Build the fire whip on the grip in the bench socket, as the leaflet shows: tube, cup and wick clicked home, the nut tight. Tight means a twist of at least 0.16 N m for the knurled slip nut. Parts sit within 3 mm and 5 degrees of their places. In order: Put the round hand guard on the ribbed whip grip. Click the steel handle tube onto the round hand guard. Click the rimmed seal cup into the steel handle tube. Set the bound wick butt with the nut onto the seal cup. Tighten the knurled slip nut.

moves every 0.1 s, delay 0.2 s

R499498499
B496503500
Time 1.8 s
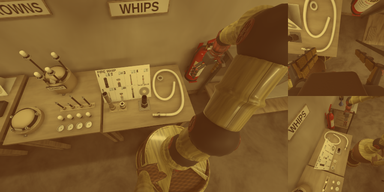C562 R602661378500600500596500527132e565536297

B485509500
B472517500
B462523500
B458525500
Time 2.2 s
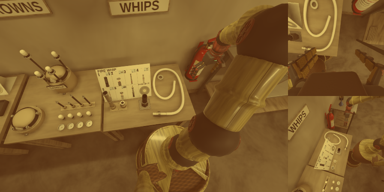C562 R602662376500600499596500527132e563536293

B459524500
B467520500
B479513500
hold
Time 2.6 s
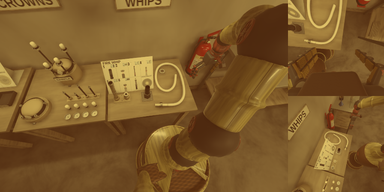C561 R603660379500600500596500527132e565536300

hold
hold
hold
hold
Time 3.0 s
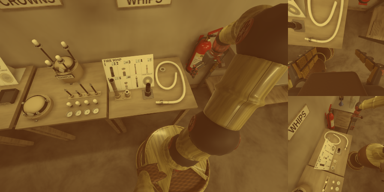C562 R602662378500600499596500527132e565537297

hold
hold
hold
hold
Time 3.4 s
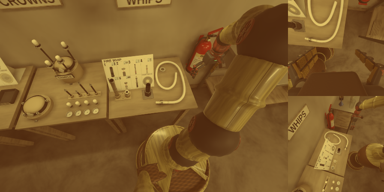C562 R602661378500600500596500527132e565536298

R499501498e500504502
R499508498e500511501
R499517498e501519502
R499523498e501523504
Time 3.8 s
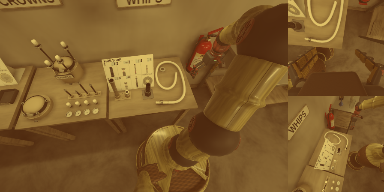C562 R602661378500600500596500527132e564536297

R500524499e502523504
R500521499e501522503
R499519499e500522502
R499519498e500522502
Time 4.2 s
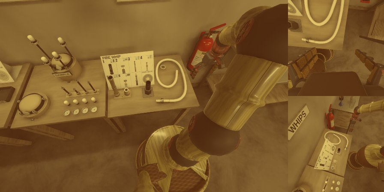C562 R602663378500600500596500527132e565537298

R499516498e500521501
R499508499e499516499
R499501499
hold
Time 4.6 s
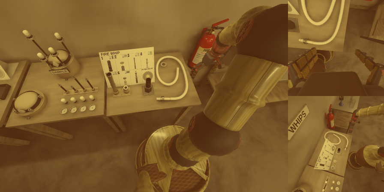C562 R602661378500600500596500527132e565536297

hold
hold
hold
R493504510500496500493
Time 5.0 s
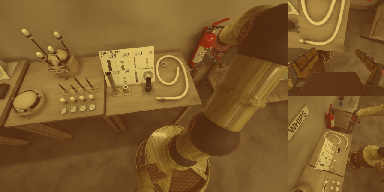C562 R602661378500600500596500527132e565536297

R485511522500491500485
R478517533500487500500
R474520539501485500478
R472521541501484500500
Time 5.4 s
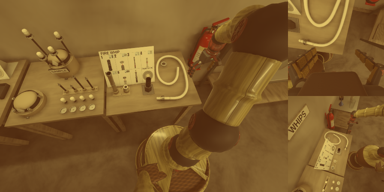C562 R597666387500600499593500538132e565540305

R472521541501484500472
R472521541501484500500
R472521541501484500477
R472521541501484501500
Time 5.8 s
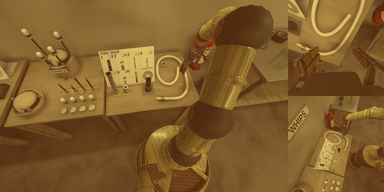C562 R585676405501600499581500559109e563549321

R473521542502483501488
R473521542502483500500
R472521542502484500489
R472521542501484500500
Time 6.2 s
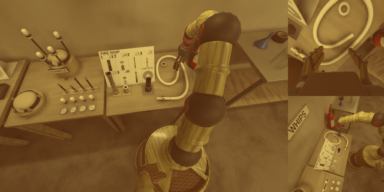C562 R574686424500600499564500577087e559560336

R472520542501484501500
R473521541502483501500
R474522540502483500500
R476524537502485500500
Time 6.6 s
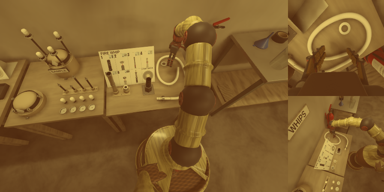C562 R562696442500600499543501590080e555576350

R479526531502488500500
R487527518501492500500
R495524507
R500513500
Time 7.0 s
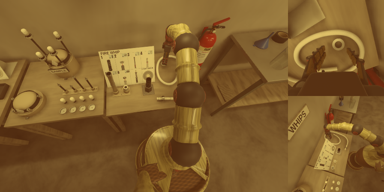C562 R554708455501600499526501597080e551593359

hold
hold
hold
hold
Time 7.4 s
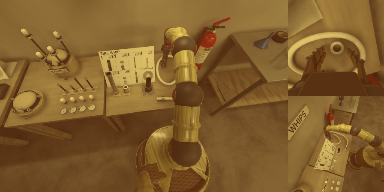C562 R554711456500600500525500597080e550595361

hold
hold
R500497498
R499496497
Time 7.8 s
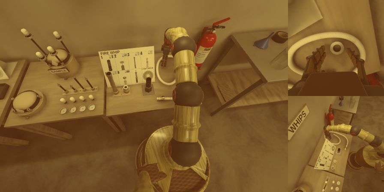C562 R554712456500600500525500597080e551596360

hold
hold
hold
R501505501500500500497
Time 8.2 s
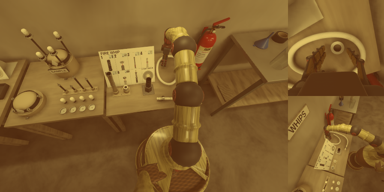C562 R553711455500600500525500597080e550595360

R502512502500500500491
R501515501
R500511500501500500500
R499505499
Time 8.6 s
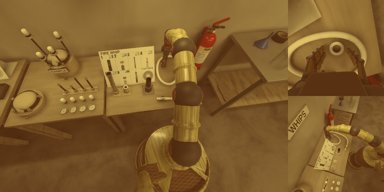C562 R554716456500600499525501597077e551599362

hold
hold
R500498498500500500460
R500498498500500500460
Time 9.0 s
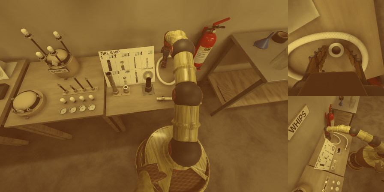C562 R554718456500600500525500597071e551600362

R499498498500500500460
R499498499500500500460
R499498499500500500490
R500498499500500500490
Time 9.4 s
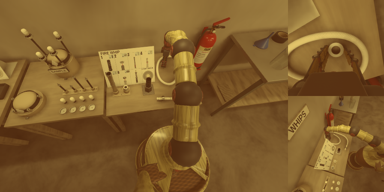C562 R554718456500600500525500597057e551600362

R500498498500500500490
hold
hold
hold
hold
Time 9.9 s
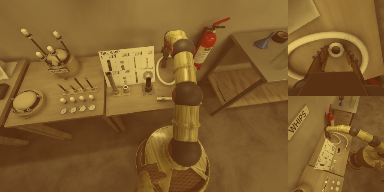C562 R554718456500600500525500597057e551600362

hold
R499484498
R498467497
R496452494
R493448490
R491446487
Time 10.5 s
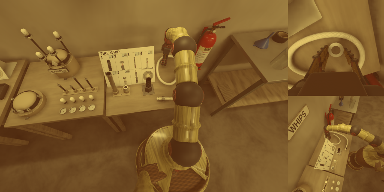C562 R553706455500600501525500597057e550591358

R490446486
R490446485
R490446484
R489447483
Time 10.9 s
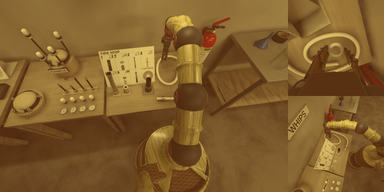C562 R550684450500600501525499597057e549576350

R487448481
R482454475
R478461468
R473474462
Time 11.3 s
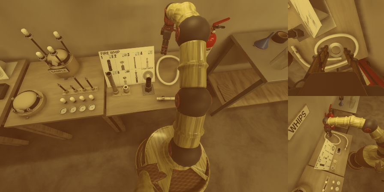C562 R544663442500600501526499597057e546562340

R470485457
R469495455
R469500455
R469505455
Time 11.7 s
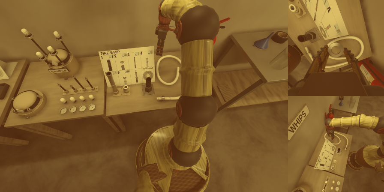C562 R532655425500600501526499597057e541549325

R469508455
R470511456
R471514456
R472516457
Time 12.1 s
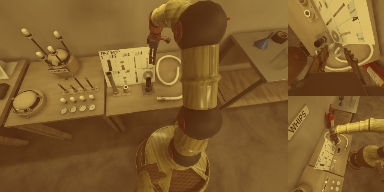C562 R519660406501600501525499597057e537542313

R473518459
R479515467
R485510476
R493504487
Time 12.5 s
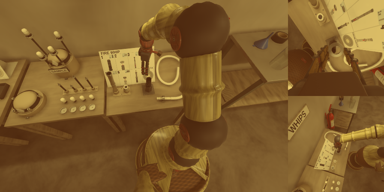C562 R507667389501600501525499597057e533540305

R499500496
hold
hold
hold
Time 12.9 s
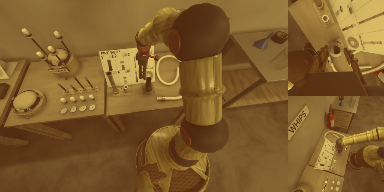C562 R505669386500600500525500597057e533539304

hold
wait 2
R502499500
R503499500
hold
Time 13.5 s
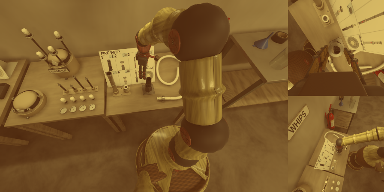C562 R505669386500600500525500597057e533539304

hold
hold
R507502499
R513506499
R520510498
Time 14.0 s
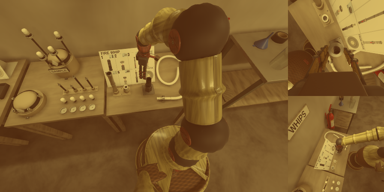C562 R506669386500600500525500597057e533540304

R522511498
R518512498
R512511499
R507508499
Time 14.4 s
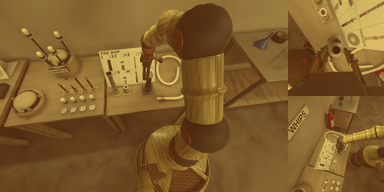C562 R513674386500600500525500597057e535540306

R503506499
R501506499
R500507499
R501506499
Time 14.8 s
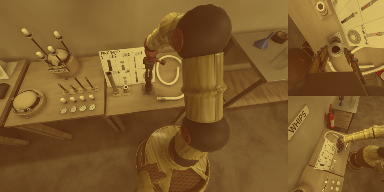C562 R516678386500600500525500597057e535542308

R501505499
R501502499
hold
hold
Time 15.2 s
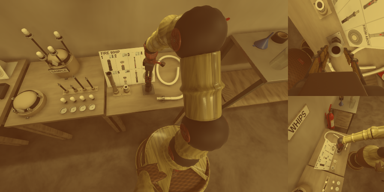C562 R515681386500600500525500597057e535543309

R501498500
hold
hold
hold
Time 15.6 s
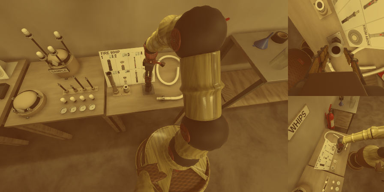C562 R515681386500600500525500597057e535543309

R501499499500500500515
hold
hold
hold
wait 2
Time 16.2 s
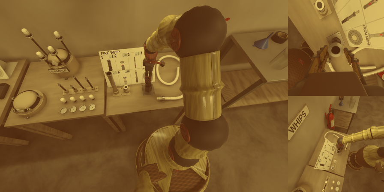C562 R515681386500600500525500597066e535543309

R501498499
R501489499
R501477498501500500496
R490468497
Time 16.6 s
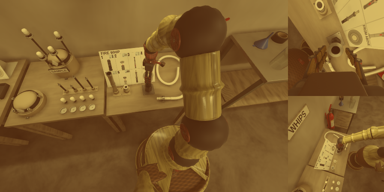C562 R515681386500600500525500597072e535542308

R475466495500500500493
R461470495
R454478494499500500496
R451482494
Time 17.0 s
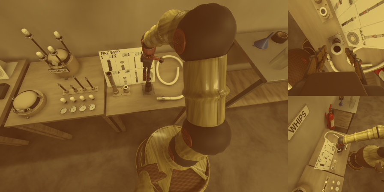C562 R508668385500600501525499597065e533538302

R450484494
R451484493500499501497
R452485493
R451484493
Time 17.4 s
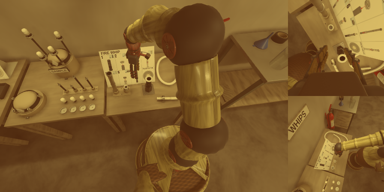C562 R487661382501600500525499597062e526538300

R451484493
R451484494
R452485494
R459487494
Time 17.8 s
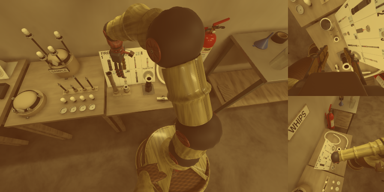C562 R465654380501600501525499597060e518540301

R470489495
R484493497
R495496499
hold
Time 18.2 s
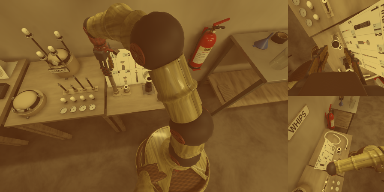C562 R449650378501600500525499597060e512542302

hold
hold
R499506501
R498513503500500500496
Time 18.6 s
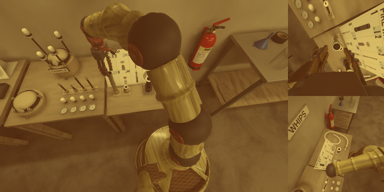C562 R448649378500600500525499597060e512542302

R499520502
R501523501500500501492
R502524499
R502523499500500500490
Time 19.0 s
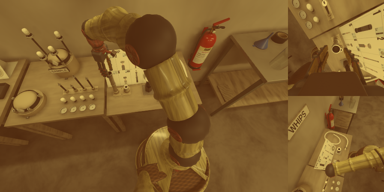C562 R447656379501600500525500597060e510545305

R501519499
R501514500
R501505499
hold
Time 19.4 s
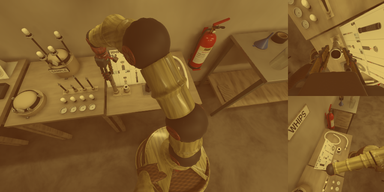C562 R447667379501600500525500597050e507548308

hold
R502498499500500500460
R501499500500500500460
R501498500500500501460
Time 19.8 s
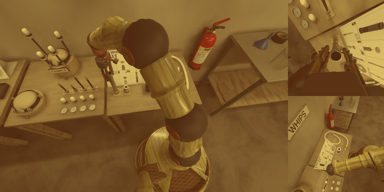C562 R447667379500600500525500597050e507548308

hold
R502498499
R502498499500500500460
R501498499500500500464
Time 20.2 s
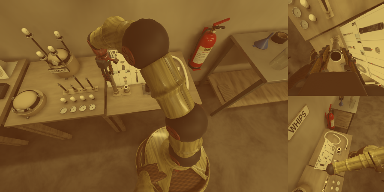C562 R447667379500600500525500597039e508548308

hold
hold
hold
hold
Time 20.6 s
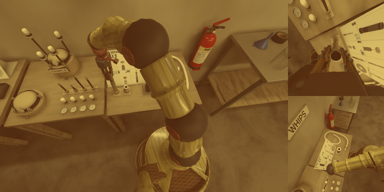C562 R447667379500600500525500597035e508548308

hold
R501485499
R502471499
R503456499
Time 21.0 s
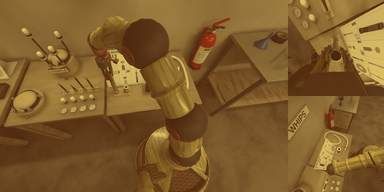C562 R447667379500600500525500597034e508547307

R507451499
R516451501
R528457502
R540465503
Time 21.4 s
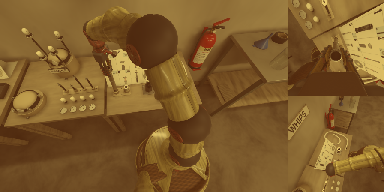C562 R449649379500600500525500597034e514541302

R547471504
R551476504
R552479504
R553480504
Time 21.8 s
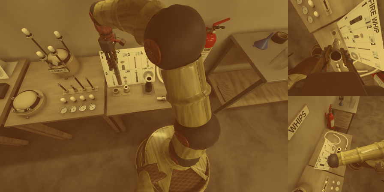C562 R466635380499600500525500597034e525535296

R553479504
R553479504
R553480504
R553480505
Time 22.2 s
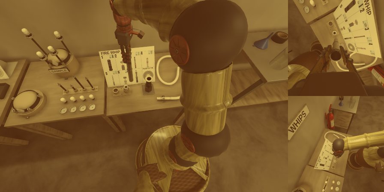C562 R488627382499600500525500597034e534531290

R552480504
R543483503
R531488502
R516493501
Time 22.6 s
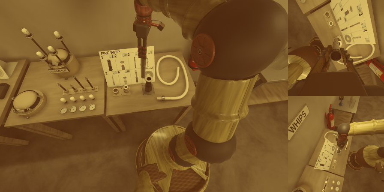C562 R510619384499600500525501597034e540529285

hold
R501499500
hold
hold
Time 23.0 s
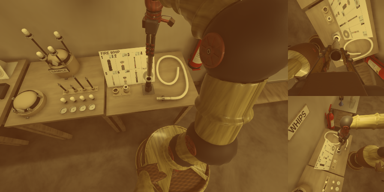C562 R515617385500600500525500597034e541529285

hold
R500509501
R499520503
R500523503
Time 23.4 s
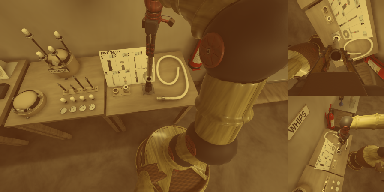C562 R515619386500600500525500597034e541529286

R501518501
R502512498501500500500
R502509498
R501509499
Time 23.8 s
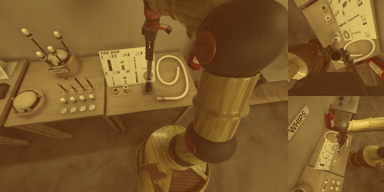C562 R515628386500600500525500597034e540531288

R501513499
R501520500
R501528500
R501533500
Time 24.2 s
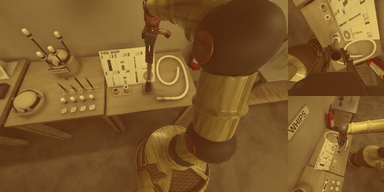C562 R515635386500600500525500597034e540532290

R501536499
R502536499
R502533500
R502524500
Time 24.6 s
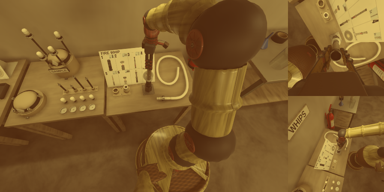C562 R515651386500600500525500597034e538534295

R501515499
R501509499
R501507499
R501505500
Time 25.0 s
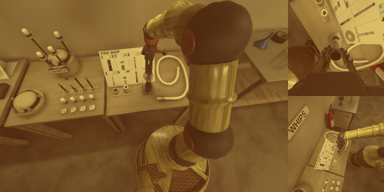C562 R515660386500600500525500597034e537536299

R501508499
R501510499
R502512499
hold
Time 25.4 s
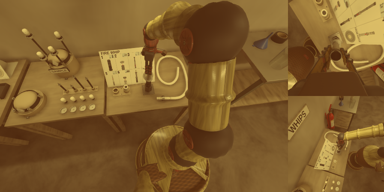C562 R514660387500600500525500597034e537537301

hold
R501505498499500500513
R501499498499500500517
R502497498
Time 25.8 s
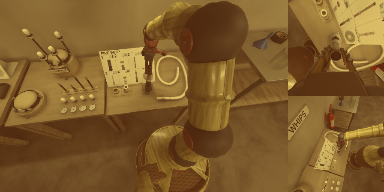C561 R514660388500600500525500597034e537537301

hold
hold
hold
hold
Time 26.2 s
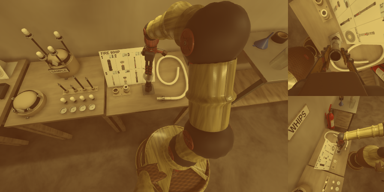C562 R515660386500600500525500597045e538537299

R501496499
R501486499
R500473499
R498460499
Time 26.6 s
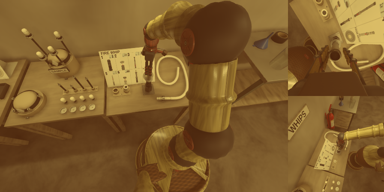C562 R515658386500600500525500597052e538536298

R493458498
R479481497
R466512496500500500503
R462531496
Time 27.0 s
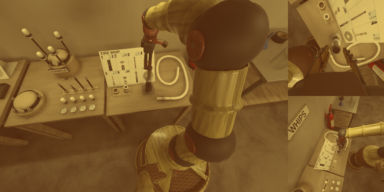C562 R510644386500600501525500597052e537533293

R465536496500500500500
R468538495
R468537494
R468537494
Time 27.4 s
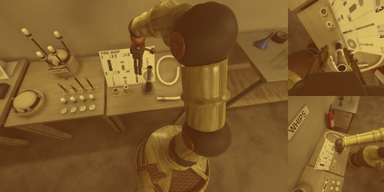C562 R495659384501600500525500597055e531538300

R468538495
R468538496
R468539496
R471541495
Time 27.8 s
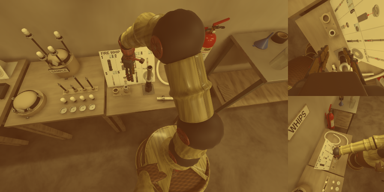C562 R481676383501600500525500597055e521545308

R476541496
R486535497
R496526498
R501514499
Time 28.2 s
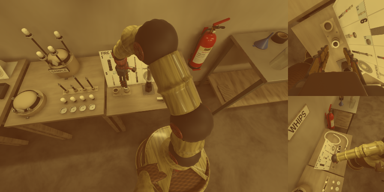C562 R470693381501600500525500597055e513553315

hold
hold
hold
hold
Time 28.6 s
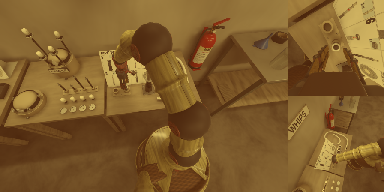C562 R470697381500600500525500597055e511555316

R500505500500500500497
R500510500
R500513500
R500512500500500500494
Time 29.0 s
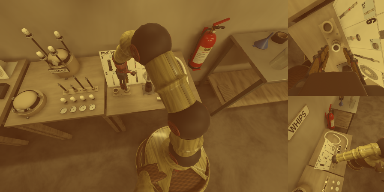C562 R470699381500600500525500597055e511556318

R501507499
hold
hold
R502498499500500500460
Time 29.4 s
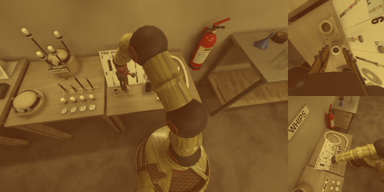C562 R470703381500600500525500597049e510558319

R501499499500500500460
R501499499500500501460
R501498499500500501461
hold
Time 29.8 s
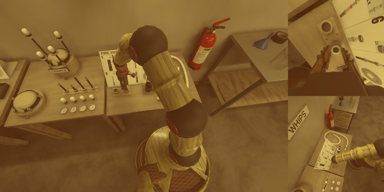C562 R470703381500600500525500597036e510558319

hold
hold
hold
R501487500
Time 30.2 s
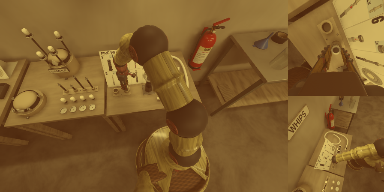C562 R470703381500600500525500597035e510558319

R501475500
R502463499
R504459499
R508456500
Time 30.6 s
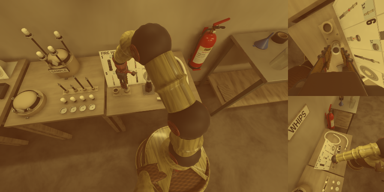C562 R470694381500600500525500597035e512554315

R514456500
R520454501
R524454501500500499500
R527454501
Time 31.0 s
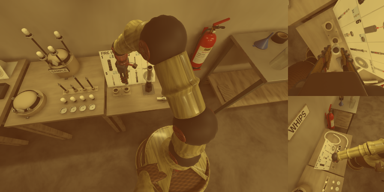C562 R475675382499600500525500597035e520545308

R528454501
R529454502
R529455502
R530456501
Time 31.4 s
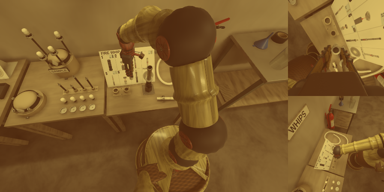C562 R486656383500600501525499597035e528538299

R529455501
R529454502
R531456502
R535461502
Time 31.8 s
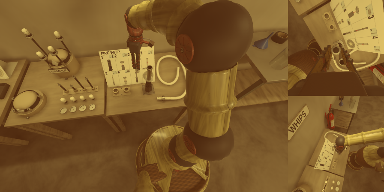C562 R498637384500600501525499597035e535533291

R537468502
R532487502
R523505502
R512509501
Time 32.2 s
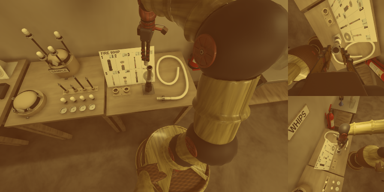C562 R512625385500600501525500597035e540530287

hold
hold
hold
R502499499
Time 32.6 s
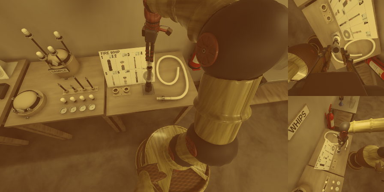C562 R515628385501600500525500597035e540530287

hold
hold
hold
hold
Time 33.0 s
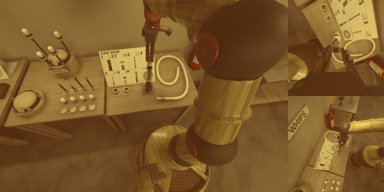C562 R515628385500600500525500597035e540530287

R501505501
R501512502
R501514502
R501510500
R501509498
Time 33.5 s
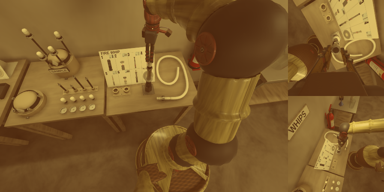C562 R515631386501600500525500597035e540531289

R501510498
R502515499
R502520500
R501520500
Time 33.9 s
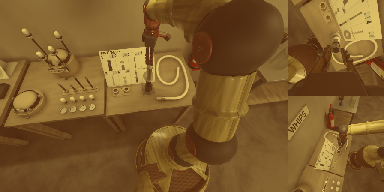C562 R515637386500600500525500597035e540532290

R501516500
R501511499
R501508498
R501504499
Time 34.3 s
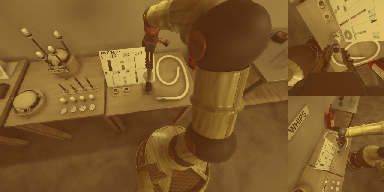C562 R515645386500600500525500597035e539533293

hold
hold
hold
R502498499500500500510
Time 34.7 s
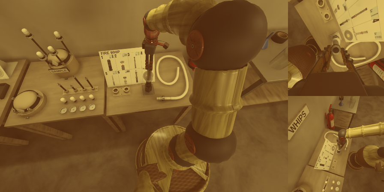C562 R515647386500600500525500597035e539534293

R501498499500500500509
R501498499
hold
hold
hold
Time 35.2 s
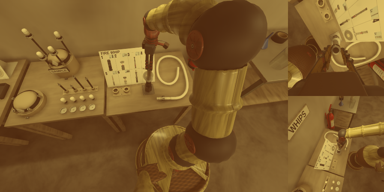C562 R515647386501600500525500597042e539534293

R501496499
R501492499
R501491499500500501482
hold
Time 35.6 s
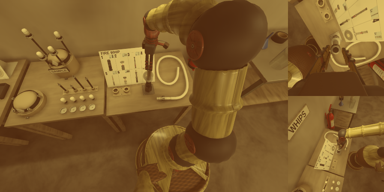C562 R515646386501600500525500597044e539533293

R502498499500500500500
hold
hold
hold
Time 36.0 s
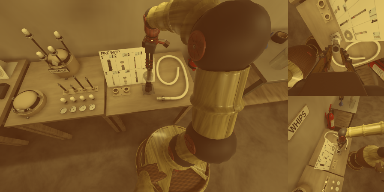C562 R515645386500600500525500597026e539533293

R501500499
R501504499
R501507499
R501507500
R501508499
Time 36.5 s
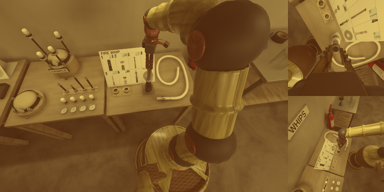C562 R515646386500600500525500597026e539534293

R501510499
R501511499
hold
hold
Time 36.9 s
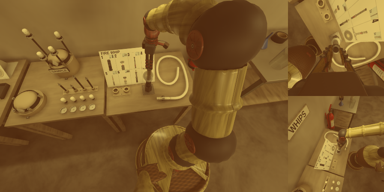C562 R515647387500600501525499597026e538534295

R506495496500499500504
R511483492500498500508
R524488485500497500500
R536504477500495500513
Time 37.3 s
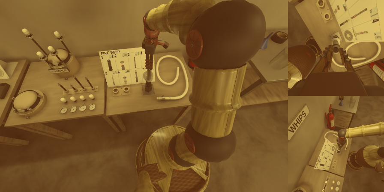C562 R516646386500600500524500597026e540533291

R540519475500494500500
R538524477500495500513
R535529479500495499500
R532532481500495499504
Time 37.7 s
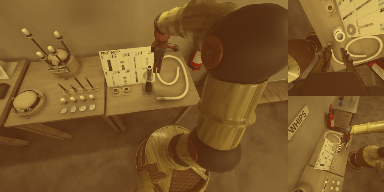C562 R530649377499600500517500599042e544532285

R529536483500495499500
R526539485500495499505
R522542487500495499500
R519544488500495500500
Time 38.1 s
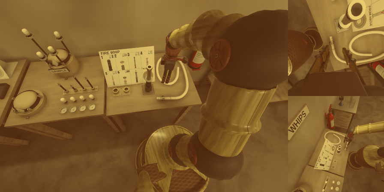C562 R543665369500600500510500600049e547533286

R517545489500495500500
R516546490501495499500e505513529
R514546491501496499500e506515531
R512545492501497499500e506518532
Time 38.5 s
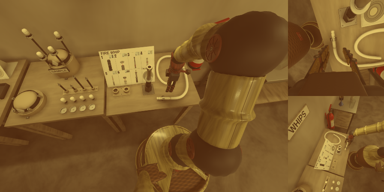C562 R551685364499600500502500600052e549538296

R508537495
R503526497
R500513499
R499504499500500500500
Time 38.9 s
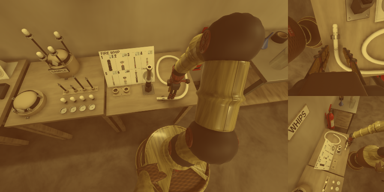C562 R555703362500600500498500600052e551545307

hold
hold
R500498499
hold
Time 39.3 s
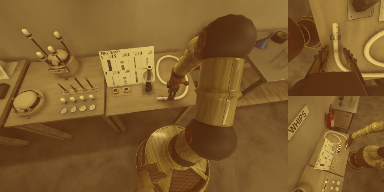C562 R555705362500600500498500600052e551546308

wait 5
R499499500
hold
R500499499
hold
R500499499500500500497
R500503499
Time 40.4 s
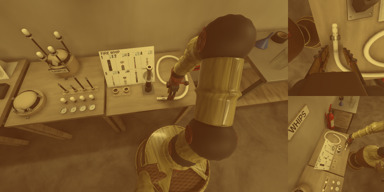C562 R555705362500600500498500600052e551546308

R500507499500500500492
R500512499
R499515499501500500487
R499516499
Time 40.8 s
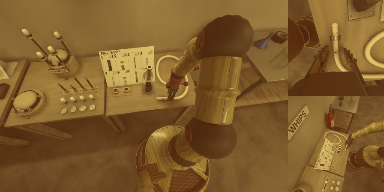C562 R555708362500600500498500600049e551548311

R499515498500500500494
R499512498
R500508499
R500503499
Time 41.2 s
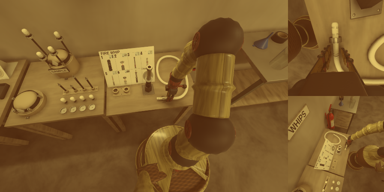C562 R554716361500600500498500600036e551552316

hold
hold
R500499499500500500464
hold
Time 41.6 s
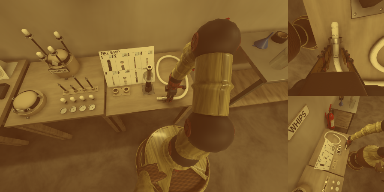C562 R554717361500600500498500600036e551553317

hold
hold
hold
hold
hold
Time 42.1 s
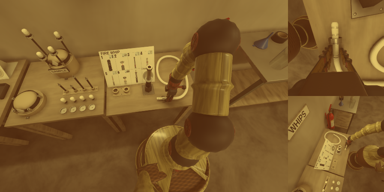C562 R554717361500600500498500600022e551553317

hold
hold
hold
R501487499501500499500
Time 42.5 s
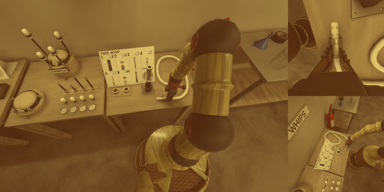C562 R554717361500600500498500600020e551553317

R500474499501499497500
R497462500502498496500
R495458502502498495500
R494460503503497491500
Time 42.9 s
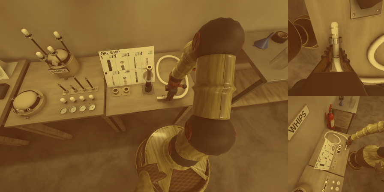C562 R554710361503600501497499600019e549547309

R493465504504495486500
R492465505506494483500
R490462506507494483500
R489459507507495483500
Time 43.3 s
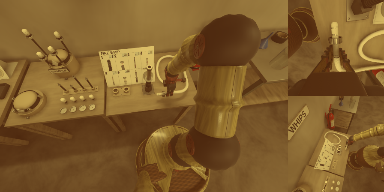C562 R552694363518598508490494599019e543540295

R489458507506495483500
R489458507506494483500
R489459507507494483500
R488459507507494483500
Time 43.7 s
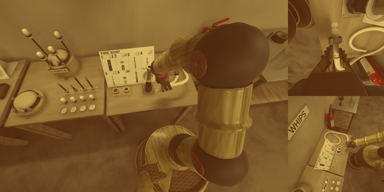C562 R547677366541589520480488597019e539537284

R488459507506494483500
R488459507506494483500
R487460507506494483500
R485460508507494483500
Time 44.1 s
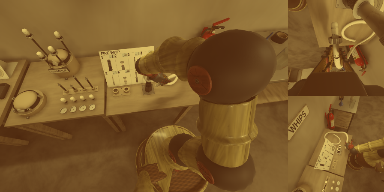C562 R541659370559574532467486593019e536536280

R485461508507494483500
R484462509507494483500
R483462509506494483500
R483463509506494483500
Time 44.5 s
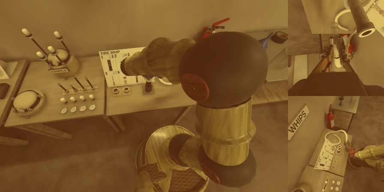C562 R535642374571554545455486588019e532536279

R483464510507494483500
R484467509507494483500
R484472509507494483500
R480478511508494483500
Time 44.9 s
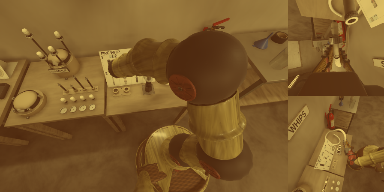C562 R526627378577531555444491583019e527537282

R477485512507494483500
R480497510506495486500
R486506507505496490500
R494506503
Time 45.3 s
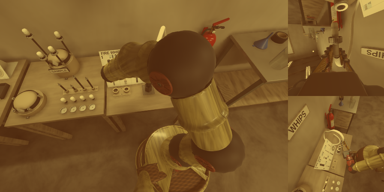C562 R517619383577507564436498577019e518542288

R500501500
hold
hold
hold
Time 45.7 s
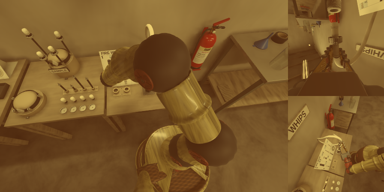C562 R514621384575500566434500575019e515544290

hold
R501499500501500500500
R501498499
hold
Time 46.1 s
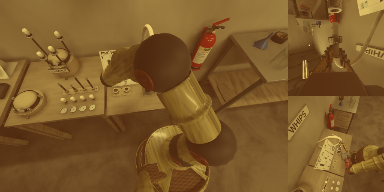C562 R514622385575500566434500575019e515545290

hold
hold
hold
hold
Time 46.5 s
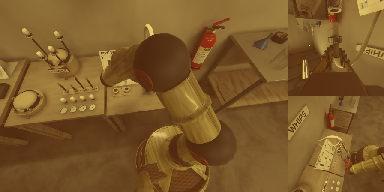C562 R514621385575500566434500575019e515545290

hold
hold
hold
hold
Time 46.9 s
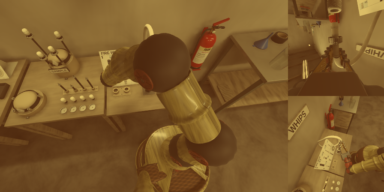C562 R514622385575500566434500575019e515545290

R502509500501500500500
R502520501502500500500
R501519501
R501511500
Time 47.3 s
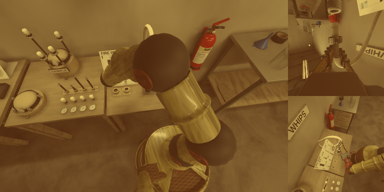C562 R514625385575500566434499575019e512547293

R502507498
R502509498
R501514499
R501518500
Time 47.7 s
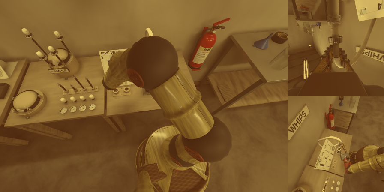C562 R514631385575499566434499575019e510549295

R501517500
R502514499
R502510498
R502507498
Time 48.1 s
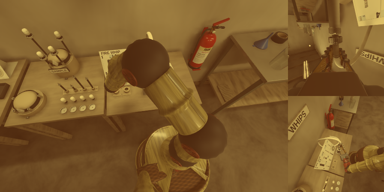C562 R514638385575499566434499575019e506554298

R501506499
R501505500
R502507500
R502508500
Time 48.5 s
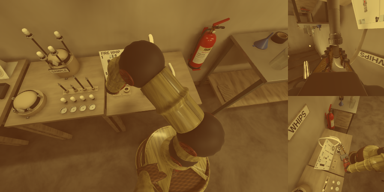C562 R514641385575498566434498575019e505555300

R502508500
hold
R503508500
hold
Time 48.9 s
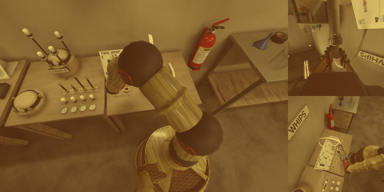C561 R514642386576498566434499576020e504556302

hold
R503503499500499501536
R503499499499500501540
R502498499
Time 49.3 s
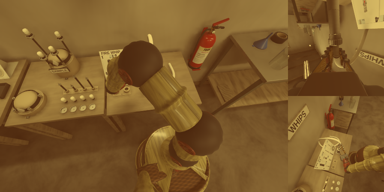C561 R514641386575498566434499575020e504556302

R502498498
hold
hold
hold
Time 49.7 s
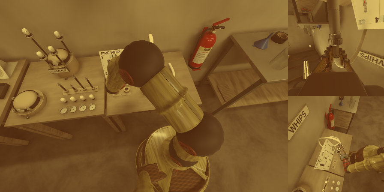C562 R514641385576499565435499576024e505555300

hold
hold
hold
hold
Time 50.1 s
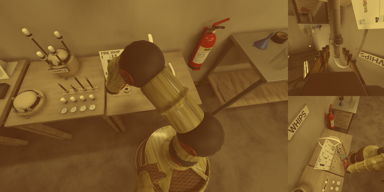C562 R514641385576499566434499576057e505555300

R501499499
R500504498
R498509497
R496514496
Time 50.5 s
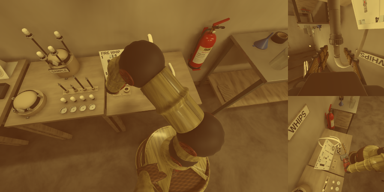C562 R514641385576499565434499576060e505555300

R496516495499499500500
R497515495
R498510496
R500505498
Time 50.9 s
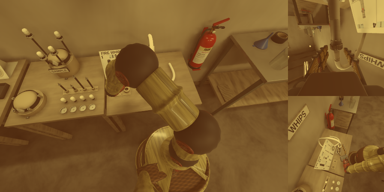C562 R512648383575499566434500575060e501559301

hold
hold
hold
hold
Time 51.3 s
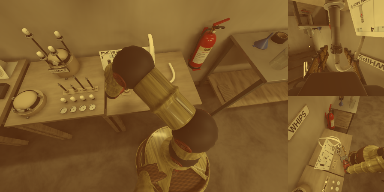C562 R512651383575500566434500575060e500560302

hold
hold
R502498499
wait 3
R508499494500501500500
R515500491
R523500502
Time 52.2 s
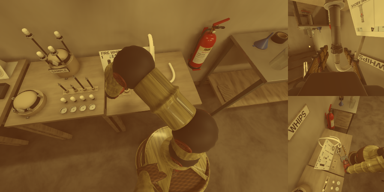C562 R513651382575500566434500575060e500560302

R531500516
R536499522499501500500
R532499523
R510499525
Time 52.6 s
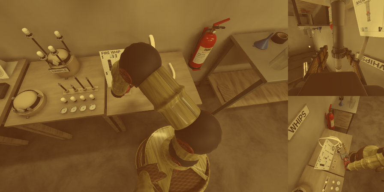C562 R524651387575500566434500575062e507559304

R486499525
R472498507
R470499485
R469498474
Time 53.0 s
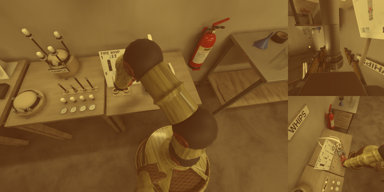C562 R520651395576500565435501576061e504562309

R473498473
R493499473
R515499475
R530498493
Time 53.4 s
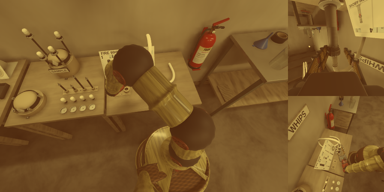C562 R512651384575500566434500575060e500561303

R534498513
R536498523
R532498523
R510498525
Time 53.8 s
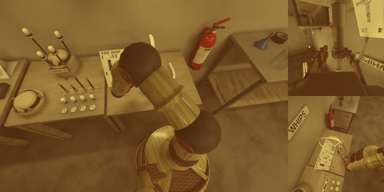C562 R524651387575500566434500575061e506559305

R486498525
R472499507
R469499485
R469498474
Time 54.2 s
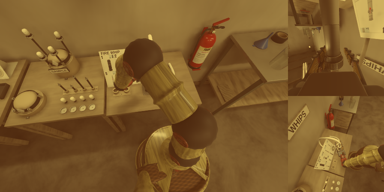C562 R520652395576500565435501576061e503562309

R473497473
R493498473e496500486
R515499476
R530498493
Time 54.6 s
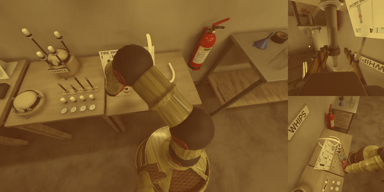C562 R511651384575500566434500575060e500560303

R534497513
R536499523
R532499524
R510499525
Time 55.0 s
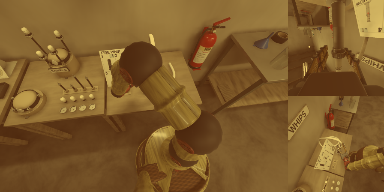C562 R524650388575500566434500575061e507558304

R486499524
R471499507
R469499485
R469498474
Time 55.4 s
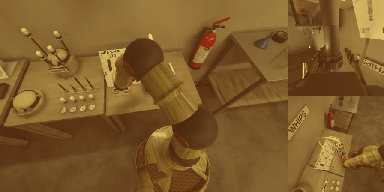C562 R520651395576500565435501576062e504561309

R473498473
R493499473
R516499476
R530498493
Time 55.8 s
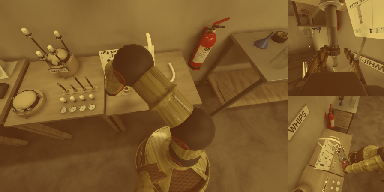C562 R511651384575500566434500575060e500560303

R534498513
R535499523
R532498523
R510498525
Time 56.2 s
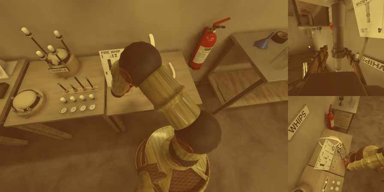C562 R524651388575500566434500575061e506558305

R486499525
R472499507
R469499485
R469498474
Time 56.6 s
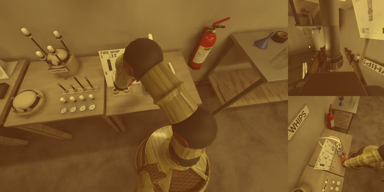C562 R520651395576500565435501576061e504561309

R469498474
R480498484
R491498494
hold
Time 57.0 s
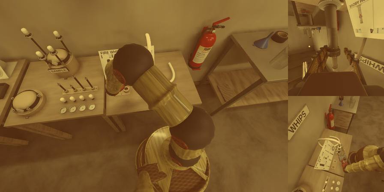C562 R510651387575500566434501575061e498561305

hold
hold
hold
R508499497500500501495
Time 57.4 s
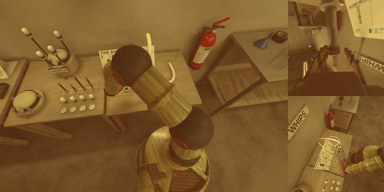C562 R510651386576500565435501576061e498561305

R515499495500500501478
R514499495
hold
hold
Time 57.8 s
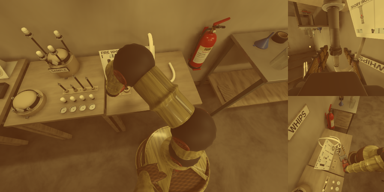C562 R514651385576500565435500576060e501560304

hold
hold
hold
hold
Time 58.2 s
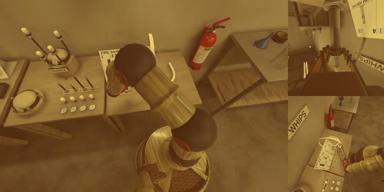C562 R514651385576500565435500576045e501560304

hold
R502498499500500500490
hold
hold
hold
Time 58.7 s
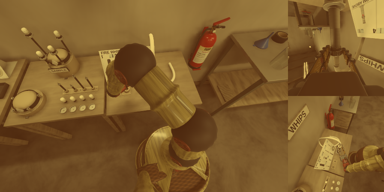C562 R514651385576500565435500576045e501560304

hold
hold
hold
R502498500500504500500
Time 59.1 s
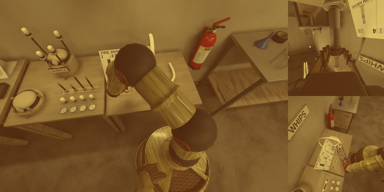C562 R514651385576501565435500576045e501560303

R502498500500508500500
R501498499500510500500
R501499499500510500500
R501499499500509500500
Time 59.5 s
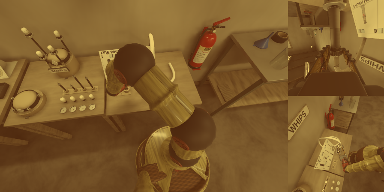C562 R514651385580501561439500580045e499561306

R502499499500508500500
hold
hold
R501499498
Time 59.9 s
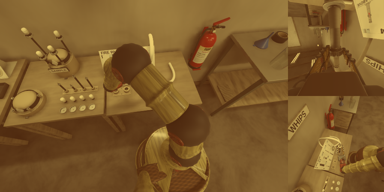C562 R514651385586500551449501586045e498564309

hold
R501499499500502500500
R501498500500505500500
R501498500500508500500
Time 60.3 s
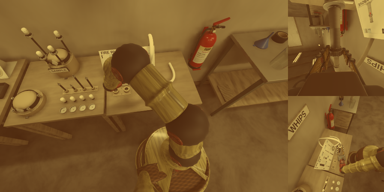C562 R514651385586500551449500586045e497564309

R501499499500509500500
R501499499500507501500
R501499499500505501500
hold
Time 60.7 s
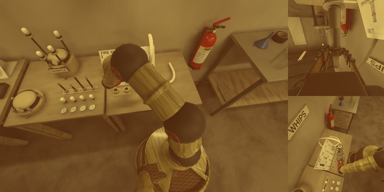C562 R514651385591500543457501591045e496566312

hold
R502499498501502500514
hold
hold
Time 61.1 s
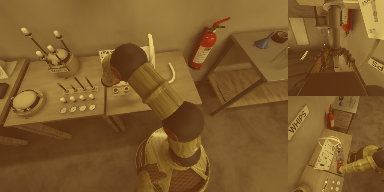C562 R514651385591500541459501591044e496567312

hold
hold
hold
hold
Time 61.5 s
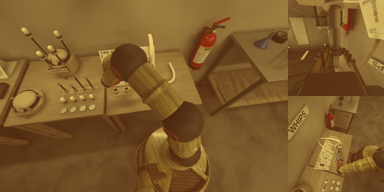C562 R514651385592500540460500592052e495567312

hold
R499498498500500500507
R488496494
R474494488500500500520
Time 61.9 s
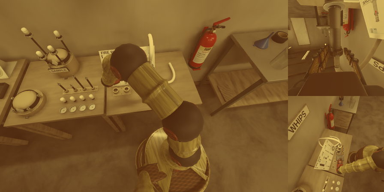C562 R514651385592500540460500592058e495567312

R461492482
R456491480500500500526
R463491482
R476494487
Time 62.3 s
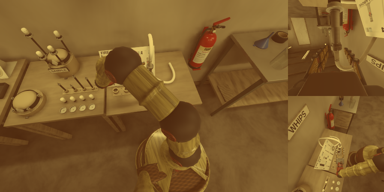C562 R501649379592500540460500592068e488568308

R490496494
hold
R502498500
hold
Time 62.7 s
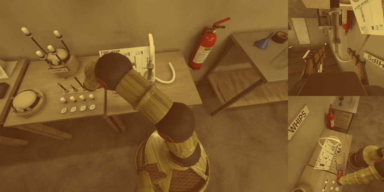C562 R492647375592500540460500592085e485569306

hold
hold
hold
hold
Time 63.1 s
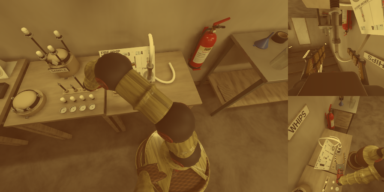C562 R492647375592500540460500592085e485569306

hold
hold
hold
hold
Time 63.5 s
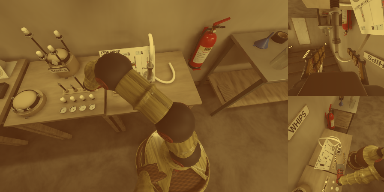C562 R492647375592500540460500592085e485569306

hold
hold
hold
hold
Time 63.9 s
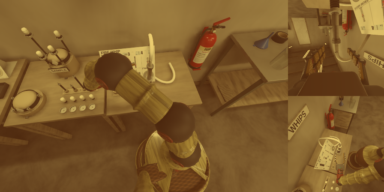C562 R492647375592500540460500592085e485569306

done
